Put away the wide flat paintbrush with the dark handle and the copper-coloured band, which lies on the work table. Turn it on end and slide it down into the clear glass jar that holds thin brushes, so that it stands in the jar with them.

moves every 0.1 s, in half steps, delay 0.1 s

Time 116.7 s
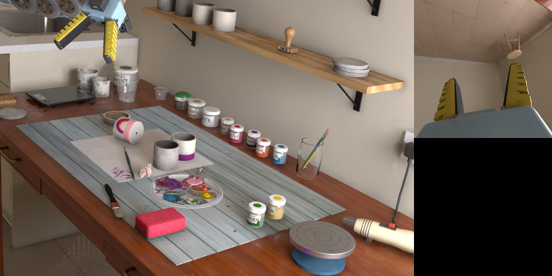C520 R443579576470573439593509465092e434556659

hold
B505500500
B518500500
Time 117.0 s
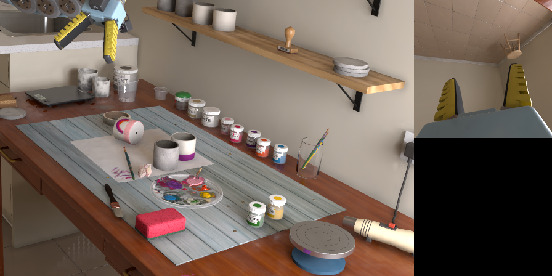C520 R443579576470573439593509465092e434556659

B533500501
B545500501
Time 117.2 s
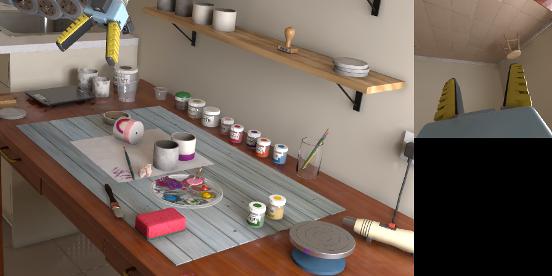C520 R446579572470573439593509465092e436556656

B550500501
B548500501
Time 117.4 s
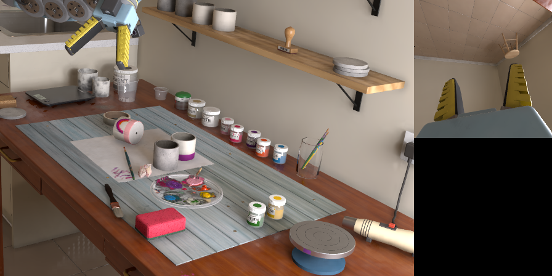C520 R454579561470573439593509465092e446556644

B538500501
B523500500
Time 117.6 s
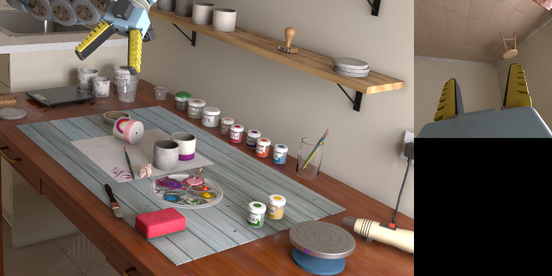C520 R459579555470573439593509465092e449556640

hold
hold
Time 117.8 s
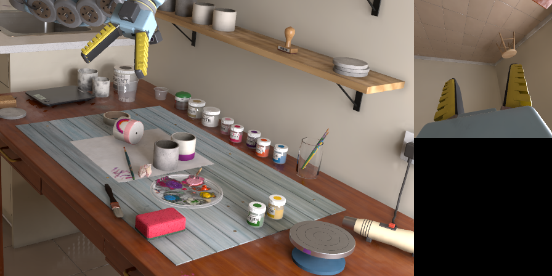C520 R462579552470573439593509465092e453556635

hold
hold
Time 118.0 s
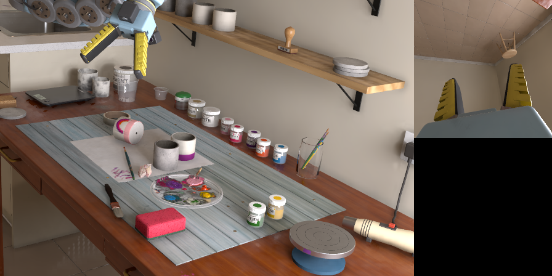C520 R461579553470573439593509465092e452556635

hold
hold
R500502500
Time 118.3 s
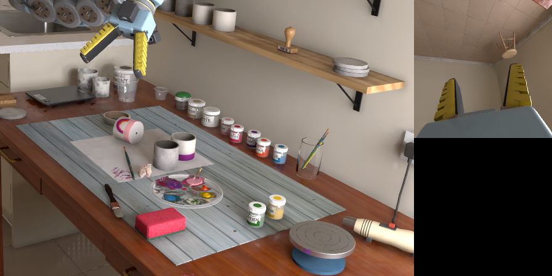C520 R461579553470573439593509465092e452556635

R500508500e500508500
R500518500e500518500
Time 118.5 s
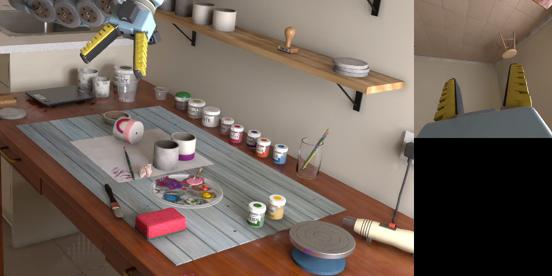C520 R461579553470573439593509465092e452556635

R500528500e500530500
R500538500e500540500
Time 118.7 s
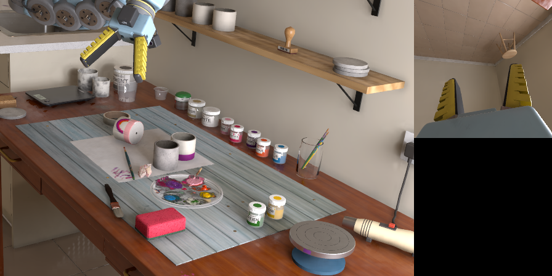C520 R461582553470573439593509465092e452558635

R500548500e500546500
R500554500e499550503
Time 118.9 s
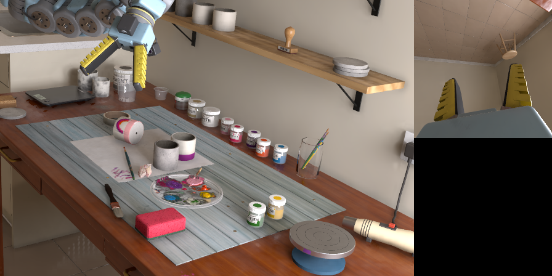C520 R461587553470573439593509465092e452563635

R500546500e498542501
R498538501e500538500
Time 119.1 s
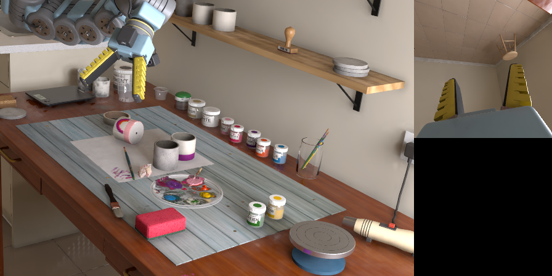C520 R461593553470573439593509465092e452568635

R500538500e500538500
R501542502e500540500
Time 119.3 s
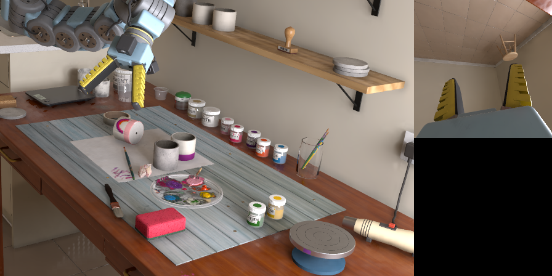C520 R461597553470573439593509465092e452573635

R500542500e500542500
R500542500e500542500
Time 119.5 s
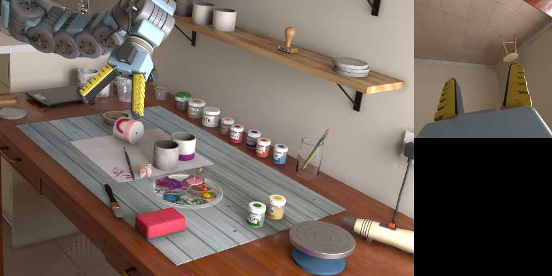C520 R461602553470573439593509465092e452577636

R500538500e500540500
R500540500e500542500
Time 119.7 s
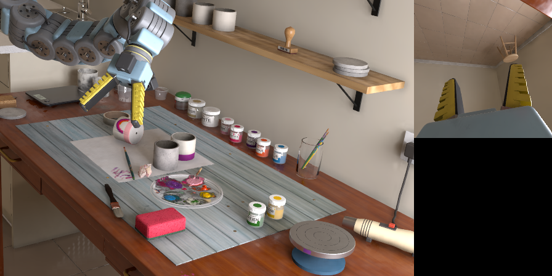C520 R461608553470573439593509465092e452584635

R500542500e500544500
R500544500e500544500
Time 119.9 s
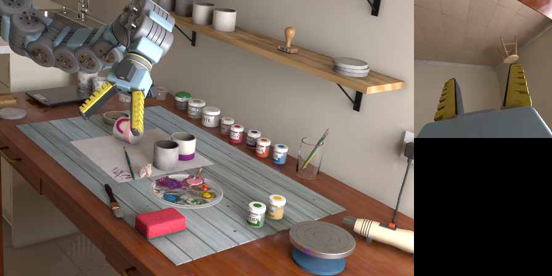C520 R461612553470573439593509465092e452589635

R500544500e500544500
R500544500e500544500
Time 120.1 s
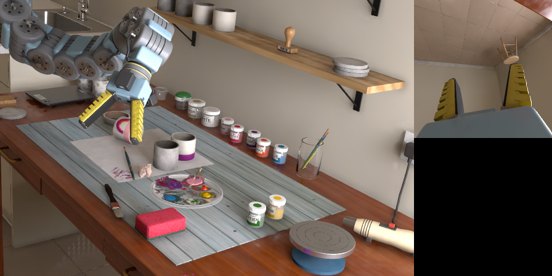C520 R461616553470573439593509465092e452591635

R500544500e500544500
R500544500e500544500
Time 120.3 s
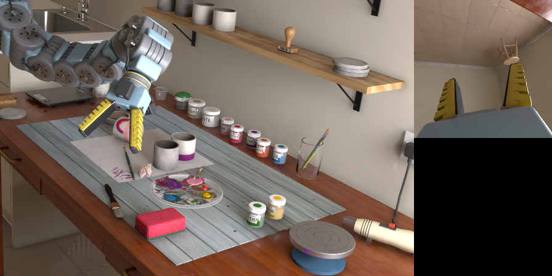C520 R461621553470573439593509465092e452596635

R500538500e500540500
R500528500e501532497
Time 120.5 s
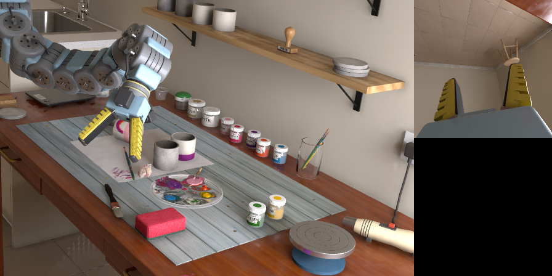C520 R461626553470573439593509465092e452601635

R499516498e501520497
R499506498
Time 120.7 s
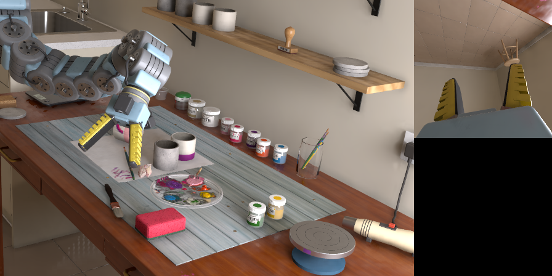C520 R461629553470573439593509465092e452606635

hold
hold
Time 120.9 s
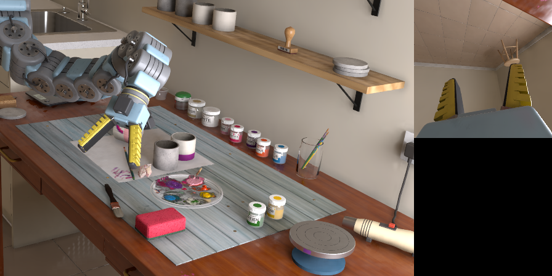C520 R461629553470573439593509465092e452606635

hold
hold
R508512493497506495460
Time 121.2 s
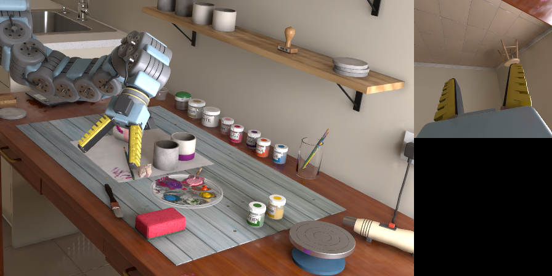C520 R461629553470573439593509465092e452606635

R519524482495516487460
R538540473493530472460
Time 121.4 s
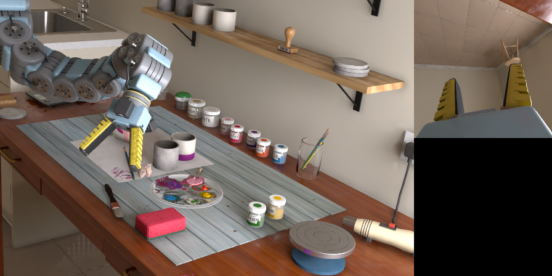C520 R462631552470573439592506461087e452607635

R550552471493544456460
R543556486499554450469
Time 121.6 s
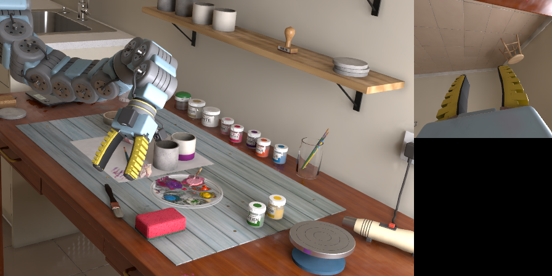C520 R467636548471575441586493449052e453607630

R529548502506558450500
R515540521511562455500
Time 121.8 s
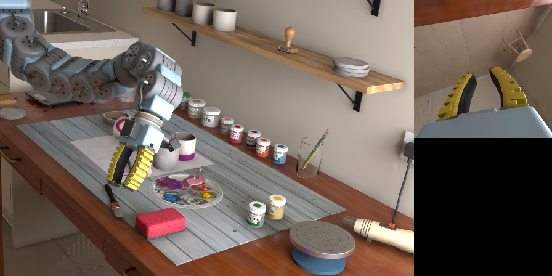C520 R472643547473582449564476427031e453605621

R502532531515562461500
R497524534515550475500
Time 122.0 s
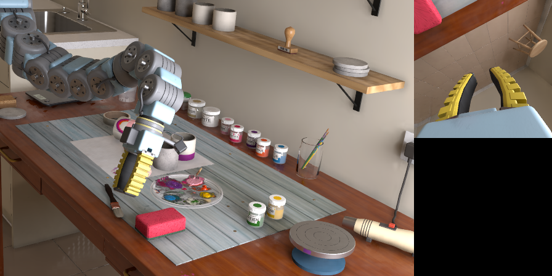C520 R472646550475587457547472416031e452604620

R494514529513538486500
R495510526510532489500e480474482
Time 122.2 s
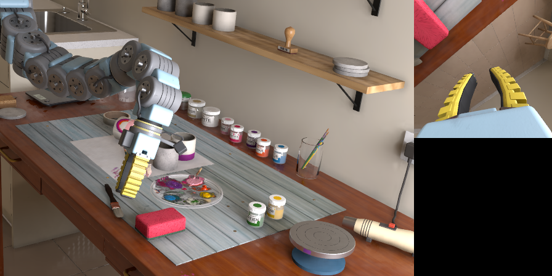C520 R472648553475591466529473408031e452603617

R496510528510532489500e468460473
R489510532512538488500e458454464
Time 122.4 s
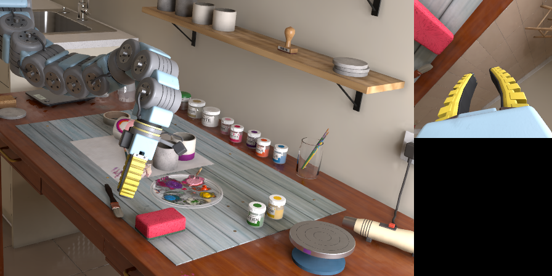C520 R471650557475593473513475404031e448599614

R491516547516546488500e455452462
R483520554518554492500e460458463
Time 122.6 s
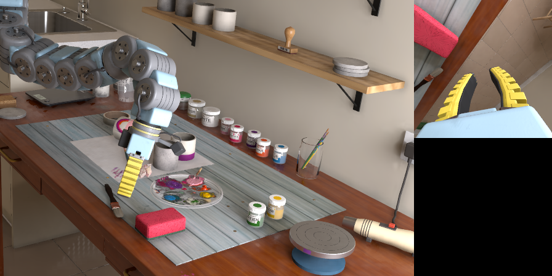C520 R471651561475595479500479402031e446596613

R481522562519562493500e463466464
R483528575523568496500e466476466
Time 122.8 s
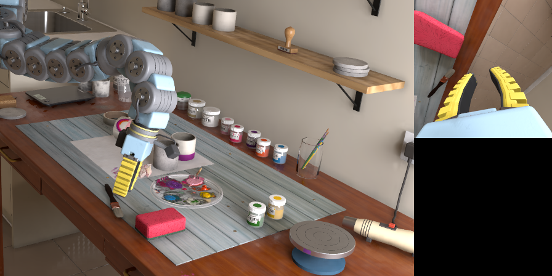C520 R469654569475597493472486405031e440590607

R480532577523570500500e470490469
R482534576523570503500e468496470
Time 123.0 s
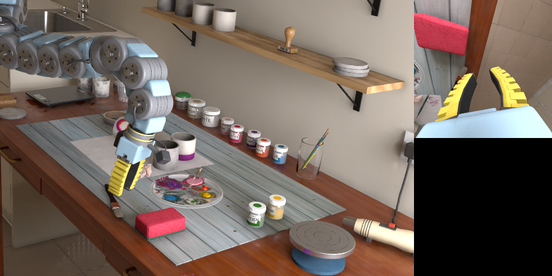C520 R467657575475597504453492412031e438589606

R481538574525566506500e470492469
R483534566524562509500e476490467
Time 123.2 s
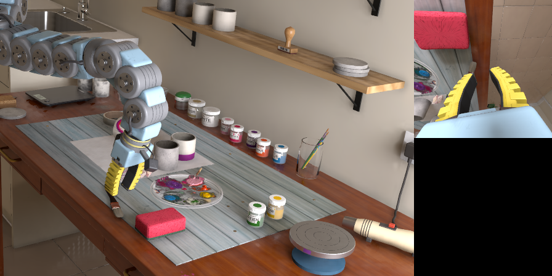C520 R465662586477595522428498431031e433588601

R486530559522556510500e481488472
R487528556522550510500
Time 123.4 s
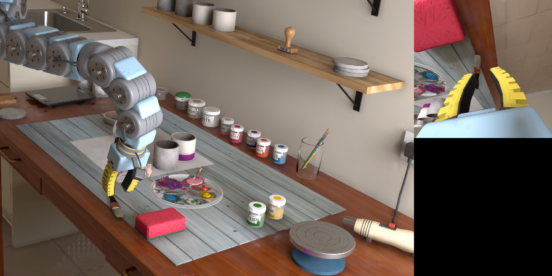C520 R464665590479593531417500444031e432587600

R490518538516538507500
R493512523510524506500e504468486
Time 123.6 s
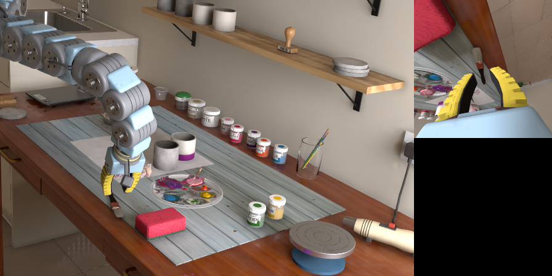C520 R462668597482589543407500462031e429589597

R499504510505512501500e517460490
R503496501e511476496
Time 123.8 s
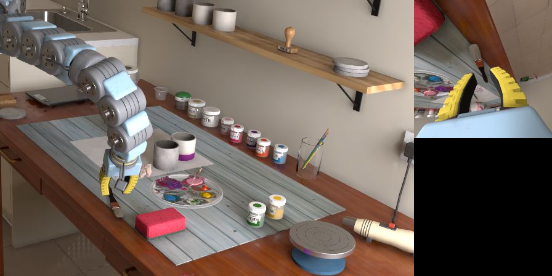C520 R462669598484587546406500467031e431584596

hold
hold
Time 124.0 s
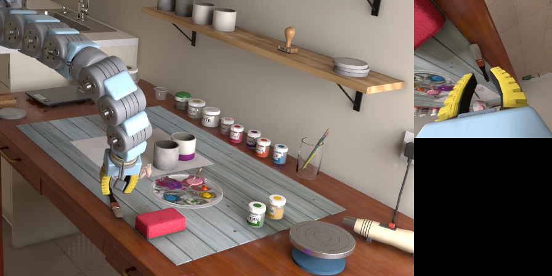C520 R462668598484587546405500467031e431584595

hold
hold
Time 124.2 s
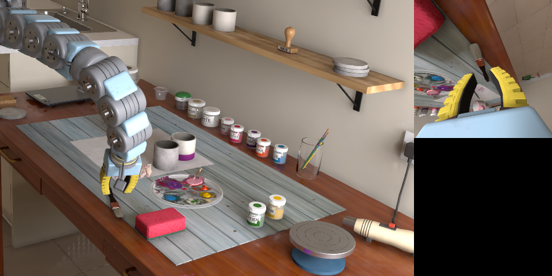C520 R462669598484587546406500467031e431583596

hold
R498500501
hold
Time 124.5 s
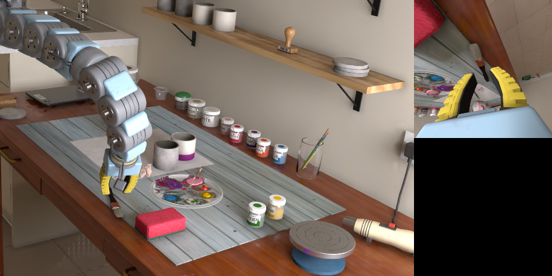C520 R462669598484587546406500467031e431583596

hold
hold
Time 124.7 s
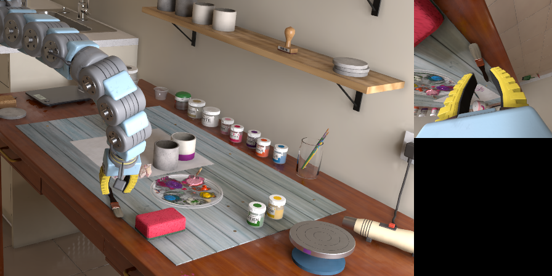C520 R461669598484587546406500467031e431583596

R498510508
R497522518
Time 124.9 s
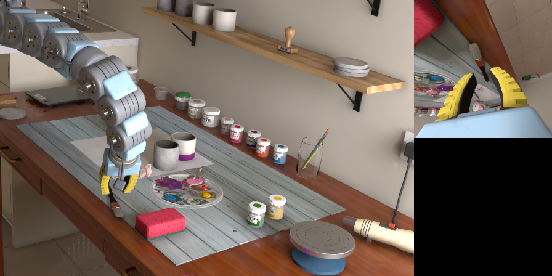C520 R461669599484587546406500467031e431583596

R497532523
R498536524500502500500
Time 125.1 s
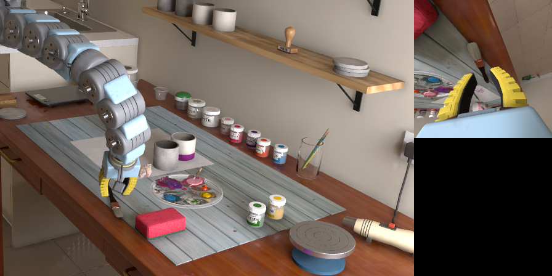C520 R461673602484587546406500467031e431585597

R495536524
R493532520
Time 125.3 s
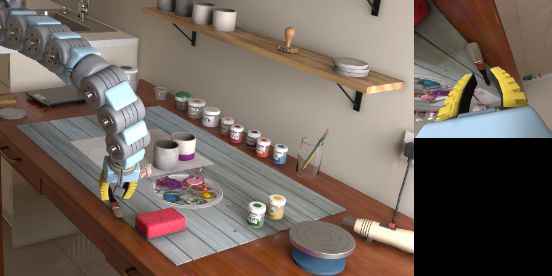C520 R461676604484587547405500468031e431586598

R495522512500500500500
R499512505
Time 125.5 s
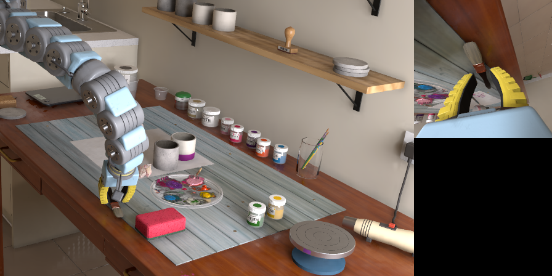C520 R460680606484587547405500468031e431588599

R500510500
R500512500
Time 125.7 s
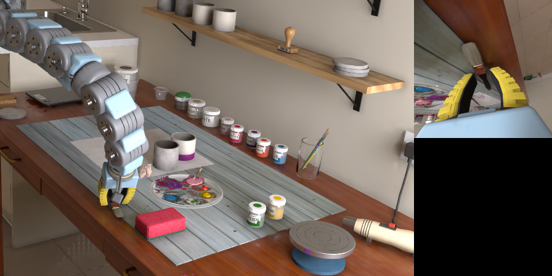C520 R460681606484587547405500468031e431589599

R498508501
hold
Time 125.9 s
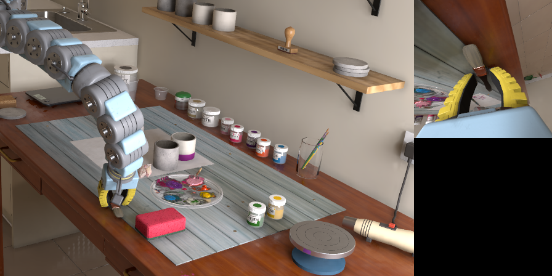C520 R460682606484587547405500468031e431590599

R497504499
hold
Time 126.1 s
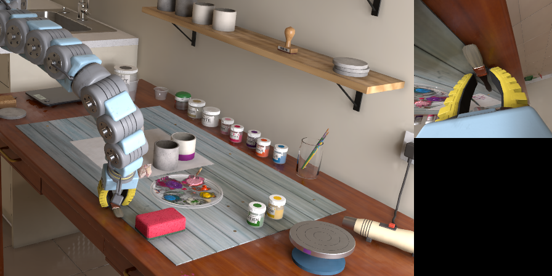C520 R460682606485587547405501468031e431590599

R497504499498500501484
hold
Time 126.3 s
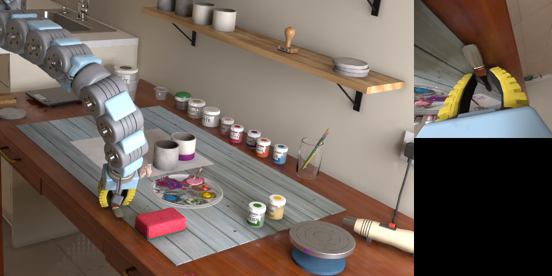C520 R460682606485587547405501468030e431590599

hold
hold
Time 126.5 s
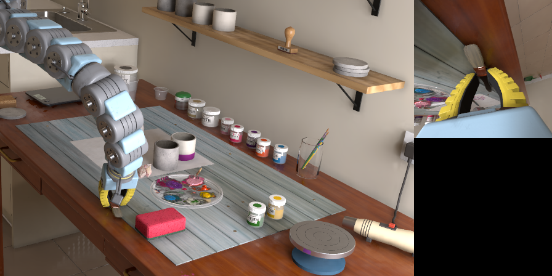C520 R460682606484587546405500468020e431590599

hold
R501494502500500500496
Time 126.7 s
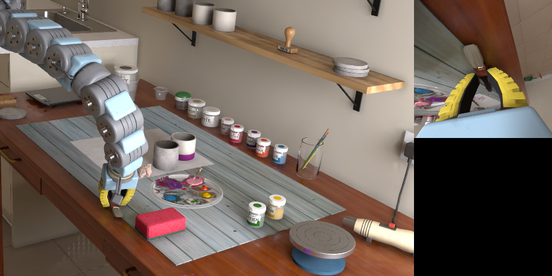C520 R460682606484587546405500468020e431590599

R503486501
R508482498501506502500
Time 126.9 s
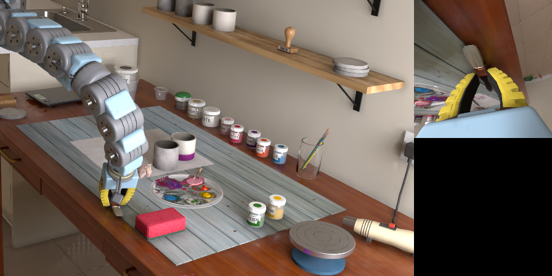C520 R460681606484587546405500468019e431589599

R516486495501512502500
R526492494500520500500
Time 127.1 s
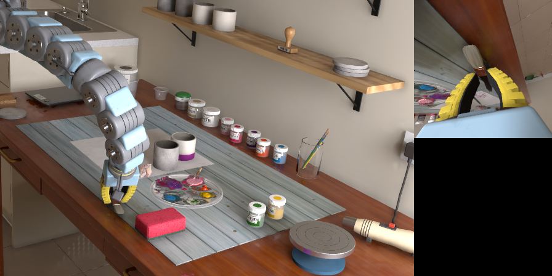C520 R462679606486587547404500472019e432588599

R535498493500528500500
R540500493502532499500
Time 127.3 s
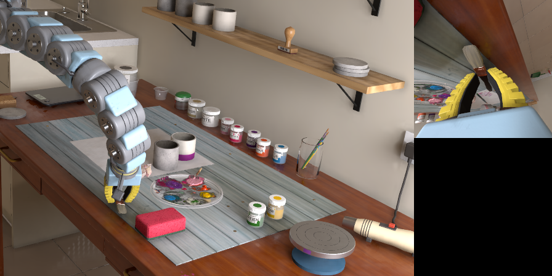C520 R464678605489587548402500479019e432588598

R542500492502534499500
R541500490499536498500
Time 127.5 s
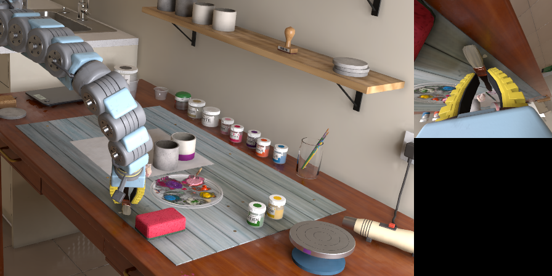C520 R469678604496587550400500492019e432588597

R541500490497536499500
R540500488498534501500
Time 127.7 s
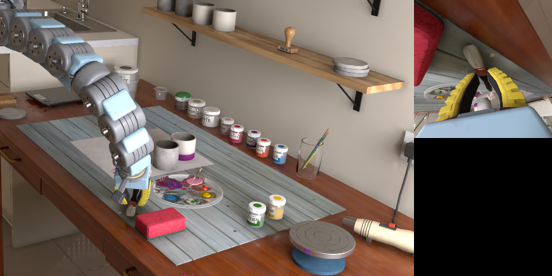C520 R474678603503587549400500506019e433588596

R541500490499532498500
R533504493499526498500e500504500
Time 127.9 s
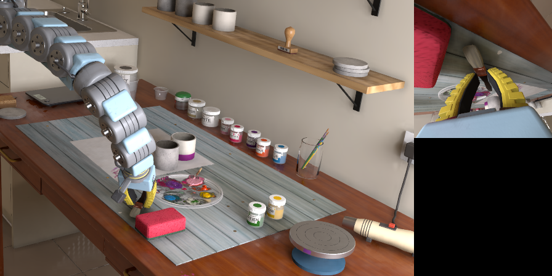C520 R479678602510587548402500521019e434588596

R520510495500518500500
R509520499
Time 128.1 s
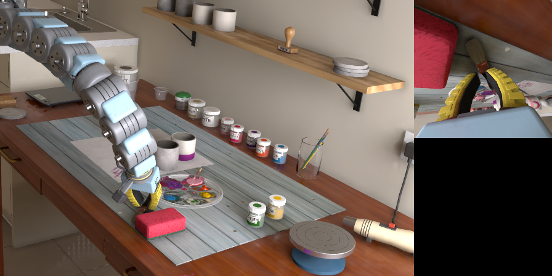C520 R481679601513587548404499527016e434588596

R504526500499502498500
R500500500500500500500
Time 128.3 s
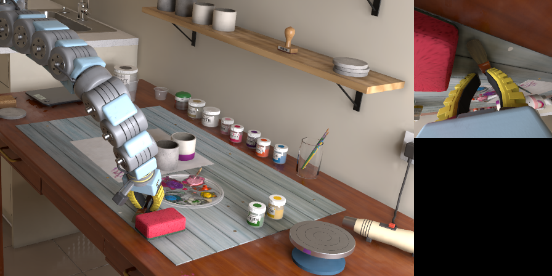C520 R482680601514587548404499529016e435590596

hold
hold
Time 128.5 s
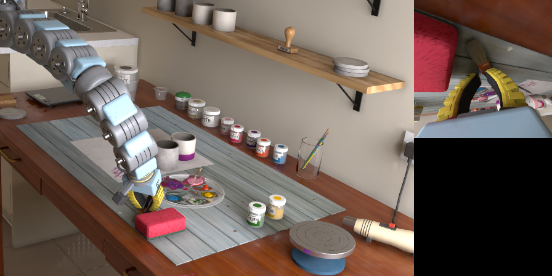C520 R482679601513587548404498530015e435590595

hold
hold
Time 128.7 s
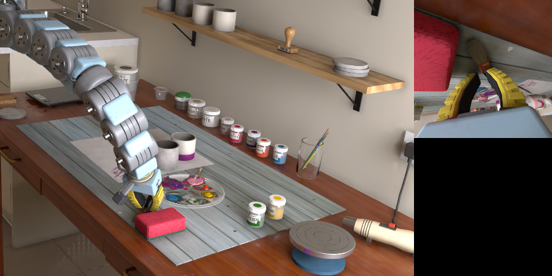C520 R482680601513587548404498529016e435590595

hold
R497496502499498498514
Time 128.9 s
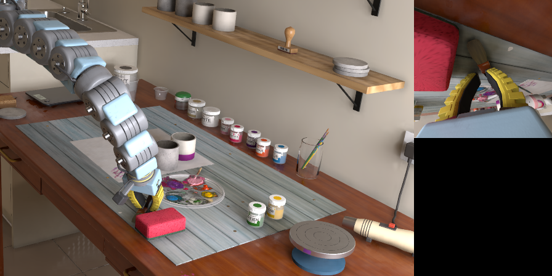C520 R482680601513587548404499529016e435590596

R495494503499494498500
R488496503499490498500
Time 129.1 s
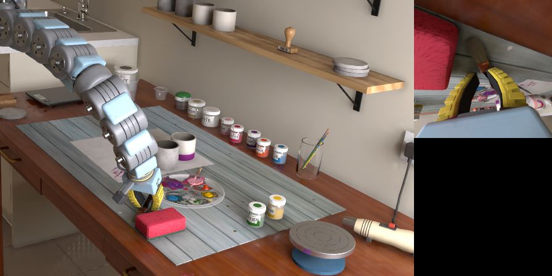C520 R482679601513587548404499528031e434589596

R484500505499486498500
R489510504499490498500
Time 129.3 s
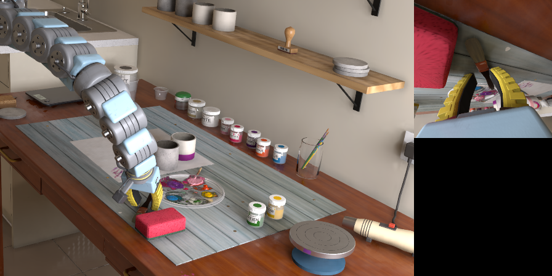C520 R480679602512587548403500524031e434588596

R497518502500496500500
R498516501
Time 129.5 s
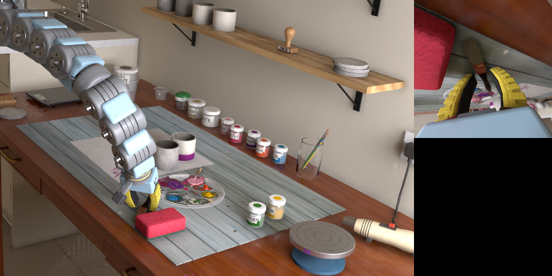C520 R479680602511587548402501521031e434589596

R499510498
R501506497
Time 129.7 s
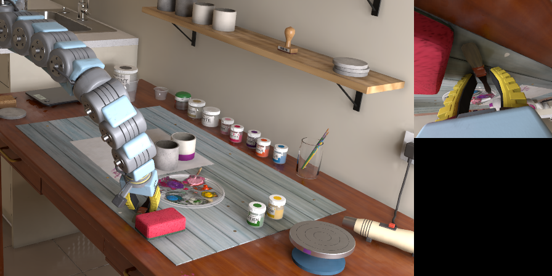C520 R479682602510587548402500521032e434591596

hold
hold
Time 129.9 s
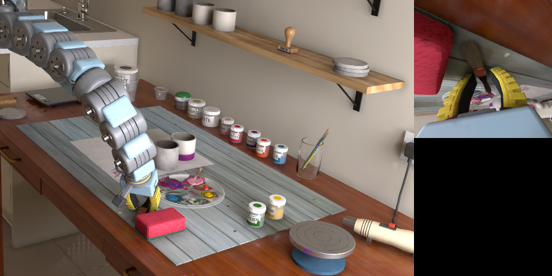C520 R479682602510587548402500521032e434591596

R499506498499500498490
R499506498499500498490
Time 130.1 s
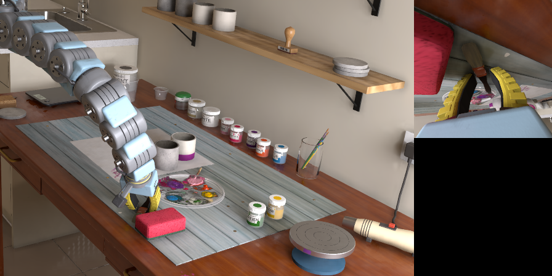C520 R479682602510587548402500521032e434591596

R501508497498500501490
R503506498497500499490
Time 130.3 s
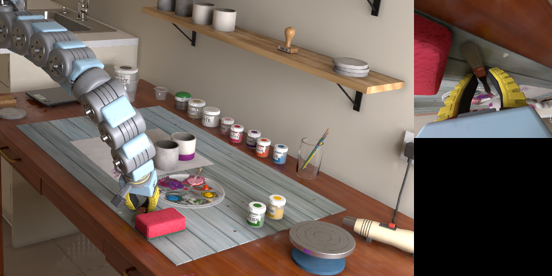C520 R479682602510587548402500521025e434591596

R503506498498500497493
hold
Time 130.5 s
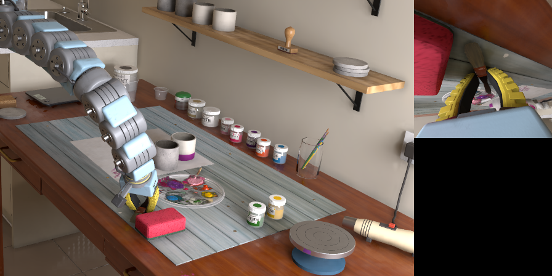C520 R479682602510587548402500521020e434591596

R503502501
R502494503
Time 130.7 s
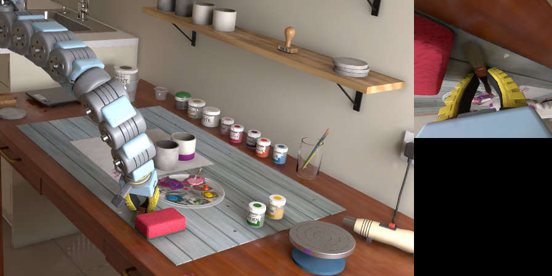C520 R479682602510587548402500521020e434591596

R501478506500500500500
R499462503
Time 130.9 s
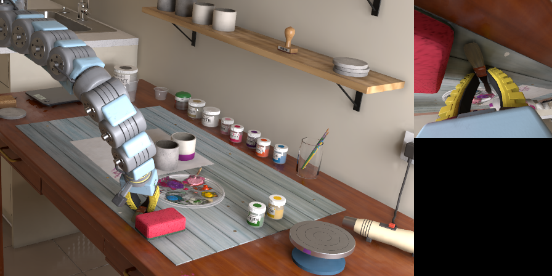C520 R479680603511587548402501521020e434588596

R499450498e485468502
R500444500e475486501
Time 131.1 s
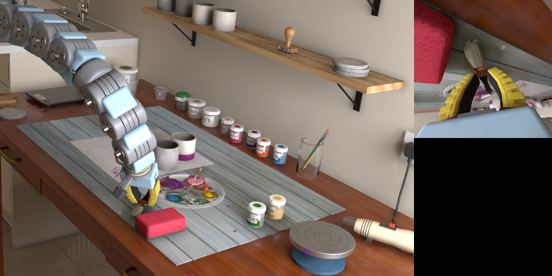C520 R479676602511587547402501521020e434586597

R500456500e472496500
R502478499e485506497
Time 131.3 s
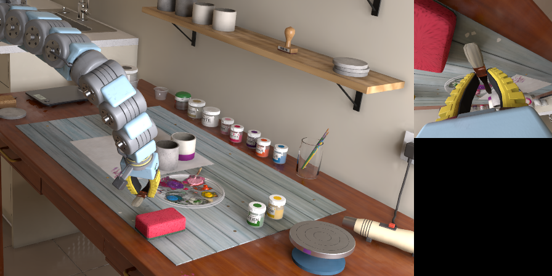C520 R479669602510588547402500521020e431583597

Re494504497
hold
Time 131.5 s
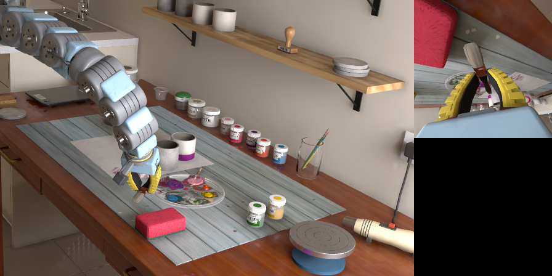C520 R479668603510587547402500521020e429583597

hold
R515492503500498496494
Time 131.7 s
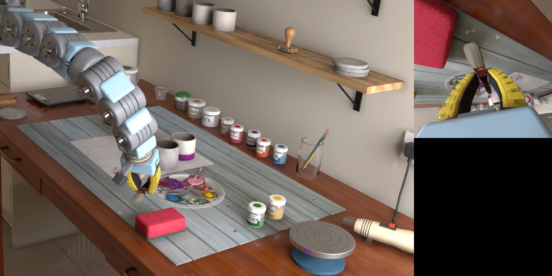C520 R479668602510587548402500521020e429584597

R533482504499494491500
R560466504497488483500
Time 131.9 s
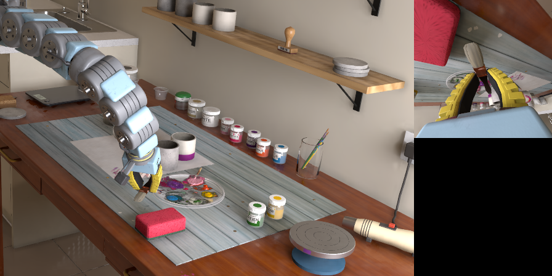C520 R481667603512587548402502520019e429584597

R582452505496482477500
R595446507491474473500
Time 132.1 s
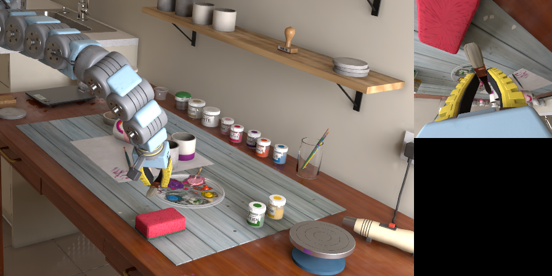C520 R489662603515587547401510514019e432584598

R601444511486470471500
R605446513479468468500
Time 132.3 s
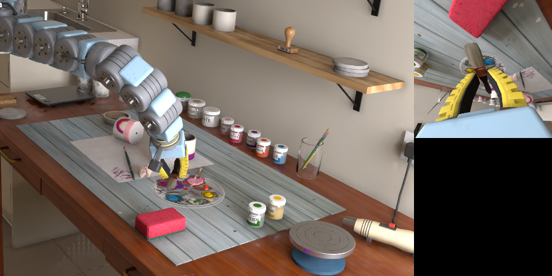C520 R500656604519587545402520502019e436585599

R607450516476466467500
R606452519472464468500
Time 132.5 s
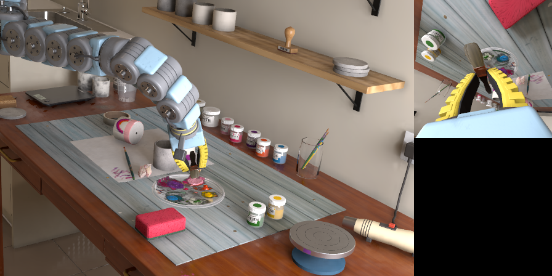C520 R511650605524588541406531488019e443585602

R607452525468462465500
R604456532465460465500
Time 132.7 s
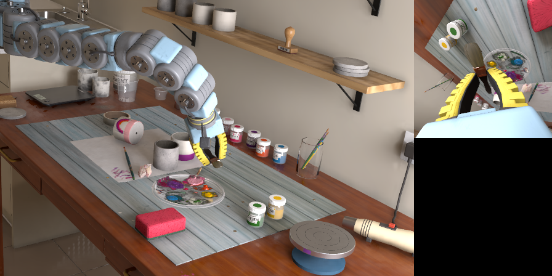C520 R526643608531589534416542466019e454582609

R603458537464460466500
R597460543463462464500
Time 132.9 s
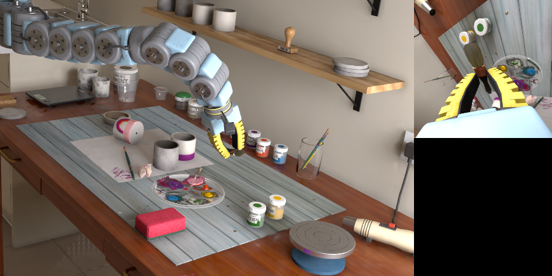C520 R535640611536589529425546453019e457581612

R592462546464462463500
R586466552466462462500
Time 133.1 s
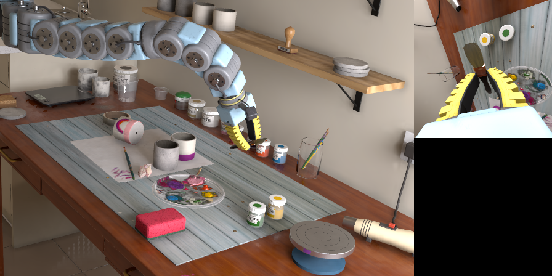C520 R547635617545586522443547432019e464580621

R587468558467464459500
R579472565467466459500
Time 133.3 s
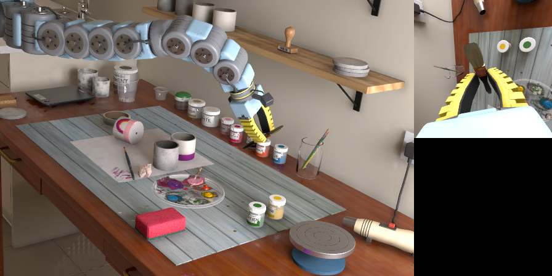C520 R557631624554582519461545420019e467581627

R572476567468468456500
R566484577469468455500
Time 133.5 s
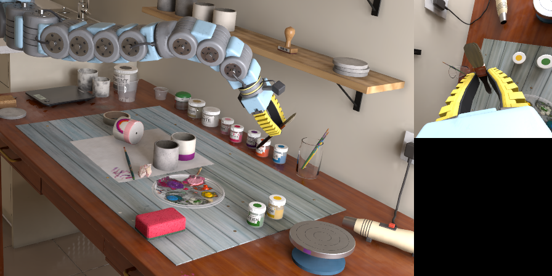C520 R563629629562577517474540412019e468583629

R561490585471470454500e497554555
R558492596472474452500e492558562
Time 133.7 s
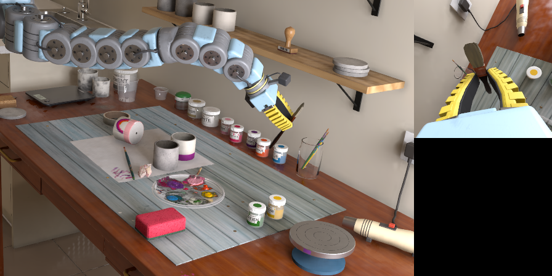C520 R571627638571568517491533406019e468588635

R551496602472476452500e493560564
R544498611472478456500
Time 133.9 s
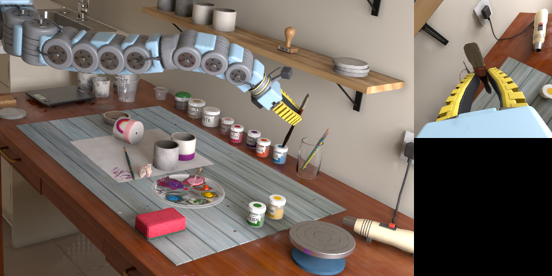C520 R577626648580557518505523403019e468593642

R541496610474482460500
R534494603478486466500
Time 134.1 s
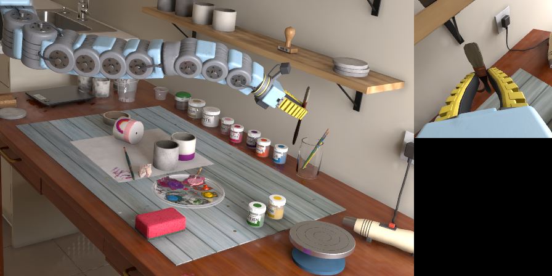C520 R583626664588543520518508402019e469600653

R526494589481490472500
R517492562486494480500
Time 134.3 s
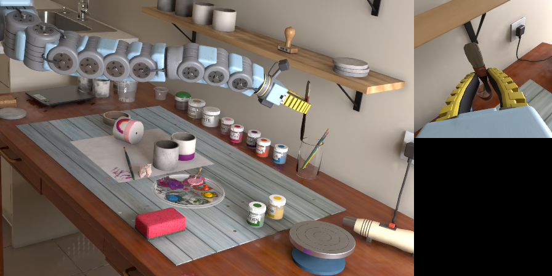C520 R586625671591537520521501402019e470601656

R509496539493496488500
R503500517
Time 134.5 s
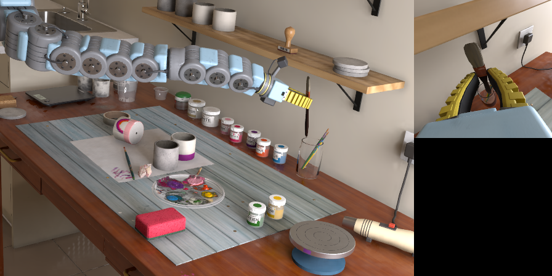C520 R587625677592533520523495403019e470603660

hold
R500500500499500498500
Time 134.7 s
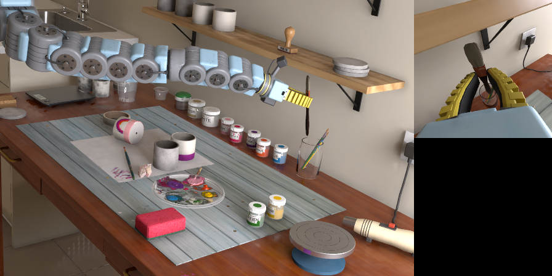C520 R588625679593531521524495403019e471604662

hold
R500500500
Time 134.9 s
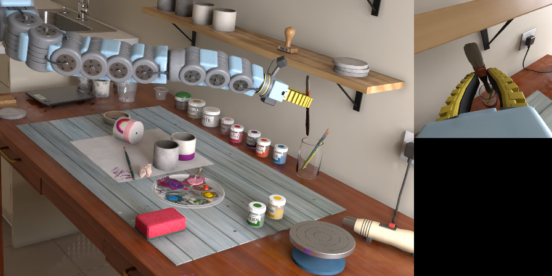C520 R588625679593531521524494403019e470604662

hold
hold
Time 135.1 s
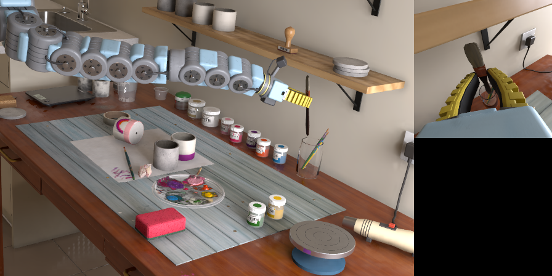C520 R588625678593531521524494403019e470604662

R502500499
hold
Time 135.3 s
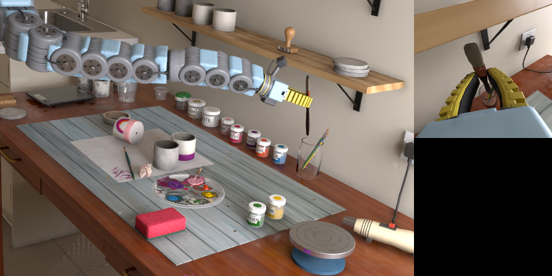C520 R588625678593531521524494403019e470604662

R503500501
hold
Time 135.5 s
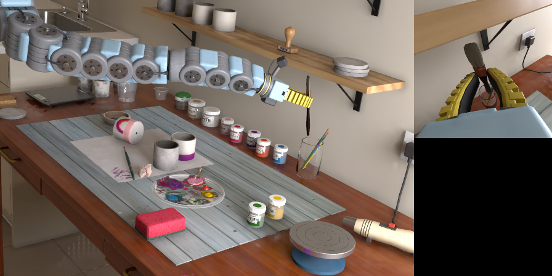C520 R588625678593531521524494403019e471604662

hold
hold
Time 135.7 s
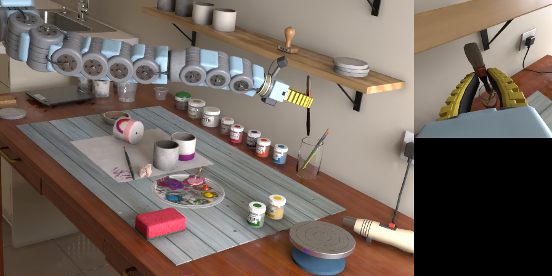C520 R588625678593531521524494403019e471604662

R507502505498496501500
R512506509497490502500
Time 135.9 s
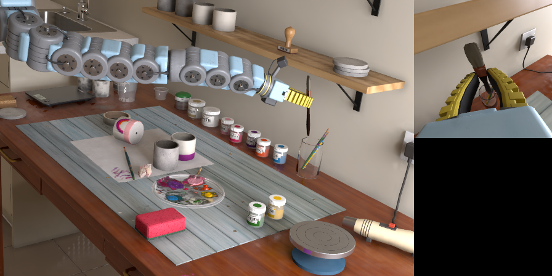C520 R589625679592531522525494403019e472605662

R513522511498490504500
R510538506499490505500
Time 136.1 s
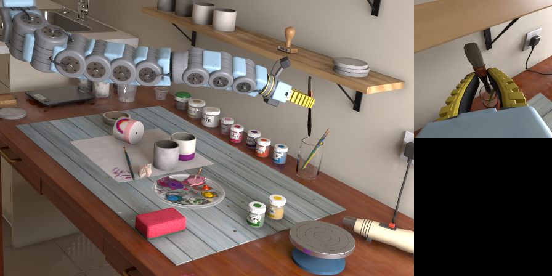C520 R590627680591533525529493405019e474607663

R506548503500494507500
R505550501501498509500
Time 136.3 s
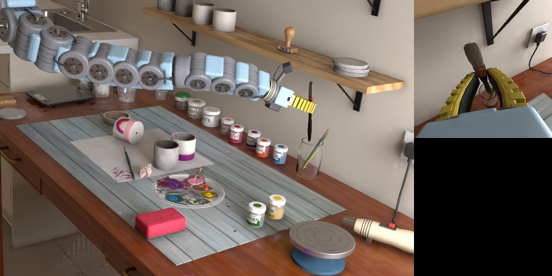C520 R591631680590535528532493406019e475609663

R504552500502500511500
R505550501502502511500
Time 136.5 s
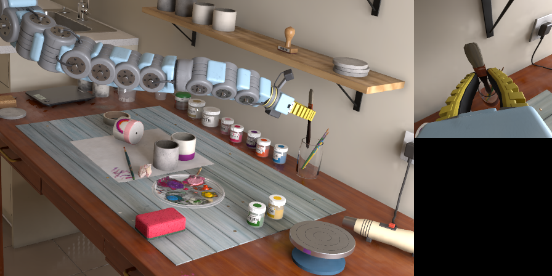C520 R591638680588538529533496406019e477611663

R507550500499502510500
R506548499499502510500
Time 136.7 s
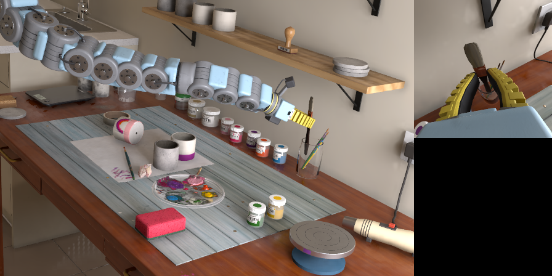C520 R592642680587541528532497405019e478611663

R506542499501500509500
R503538498501500509500
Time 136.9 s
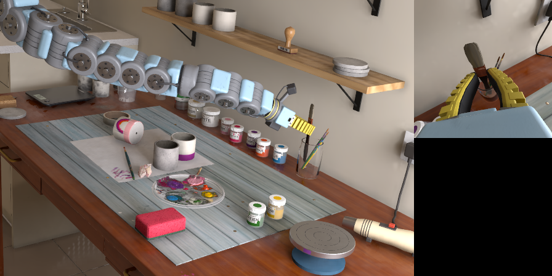C520 R593648681585543528533498405019e480612664

R504526500
R503514501500502504500
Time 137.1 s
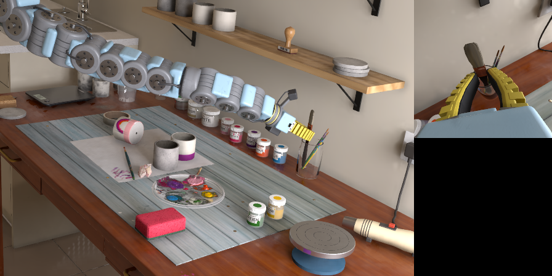C520 R593652680584546529533499406019e482613665

R503504501
hold
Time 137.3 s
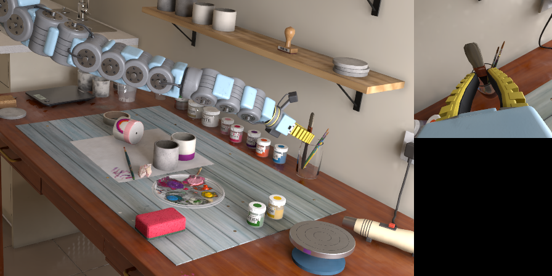C520 R593653680584547528532500405019e483612666

hold
hold
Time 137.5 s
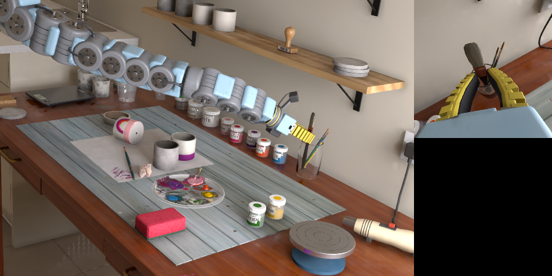C520 R593653680584547528532500405019e483612666

R500500500500500500527
hold
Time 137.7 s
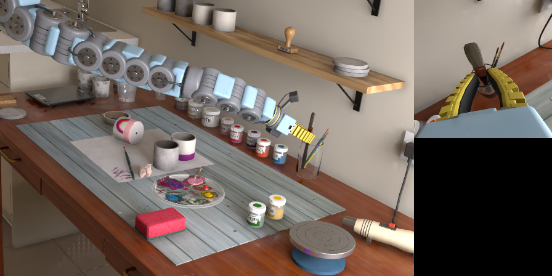C520 R593653680584547528532500405019e483612666

hold
hold
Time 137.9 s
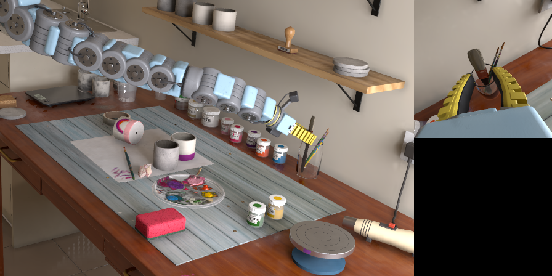C520 R593653680584547528532500405044e483612666

R497500499
R489496497
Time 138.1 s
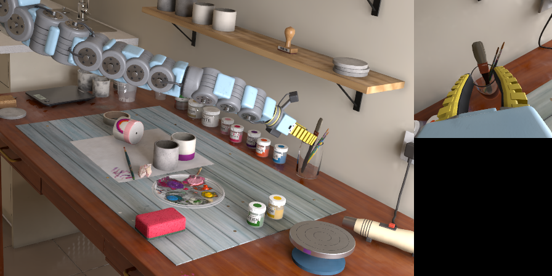C520 R593653680584547528532500405044e483612666

R481488495500498500500
R472478491e468526489
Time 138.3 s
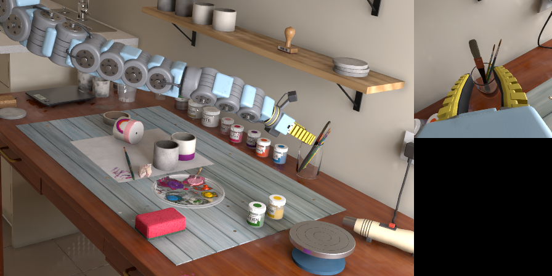C520 R592652680584547528532500405044e482612665

R465474488e457540497
R460478486e458534499
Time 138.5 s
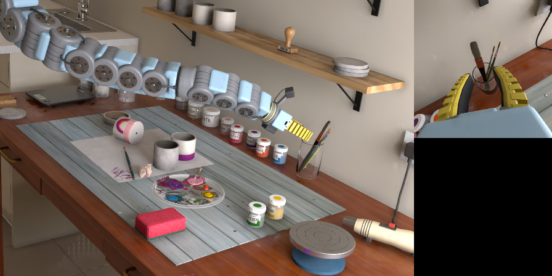C520 R589649679584547528532499405044e478614664

R456472484e455520498
R449468484e450508497
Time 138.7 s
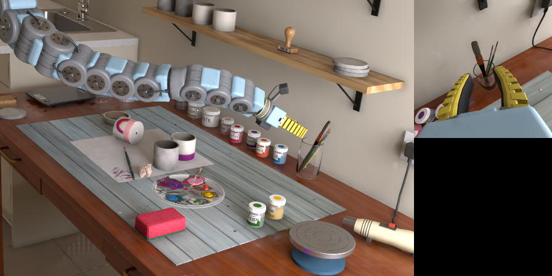C520 R582645677584547528532499405044e471619664

R446462483e453498499
R459468485e468508512
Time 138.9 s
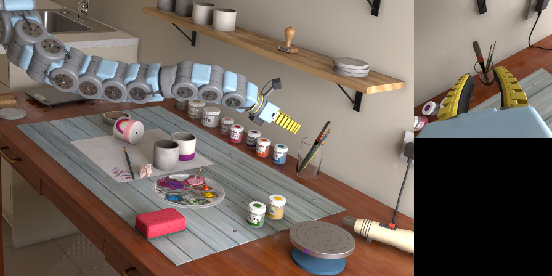C520 R577642675584547528532500405044e468619664

R473480490e482510513
R487490498
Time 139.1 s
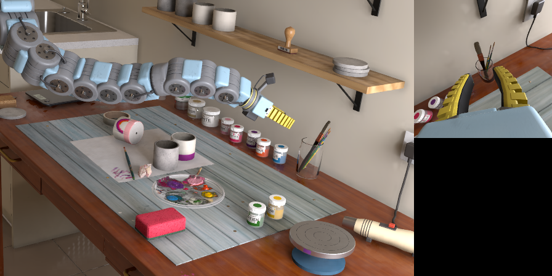C520 R573638673584547528532500405044e464620666

R496500500500500500500
hold
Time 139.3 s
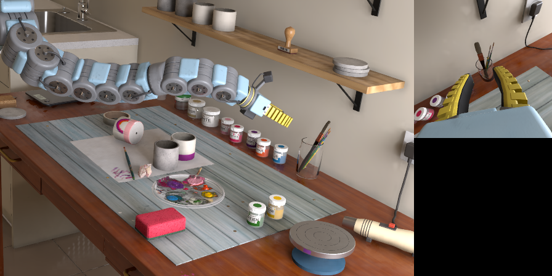C520 R572638673584547528532500405044e463620667

hold
hold
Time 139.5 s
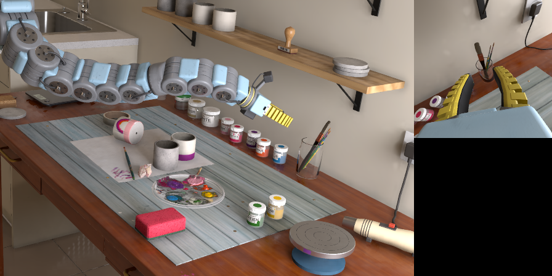C520 R572638673584547528532500405044e463620667

hold
hold
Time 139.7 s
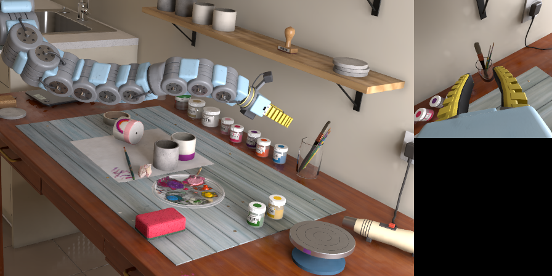C520 R572638673584547528532500405044e463620667

hold
hold
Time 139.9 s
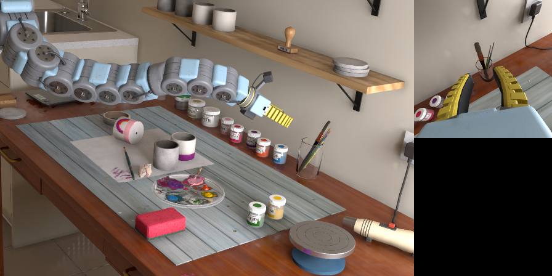C520 R572638673584547528532500405044e463620667

hold
hold
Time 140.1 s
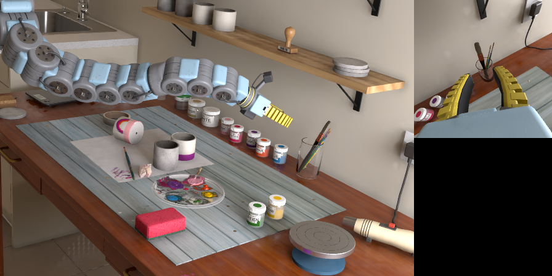C520 R572638673584547528532500405044e463620667

hold
hold
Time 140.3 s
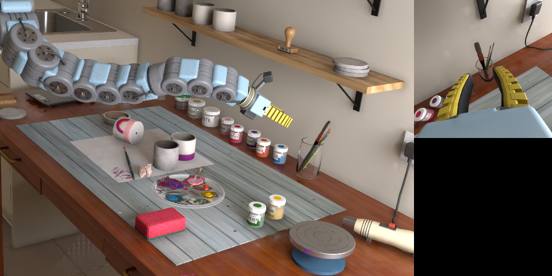C520 R572638673584547528532500405044e463620667

done
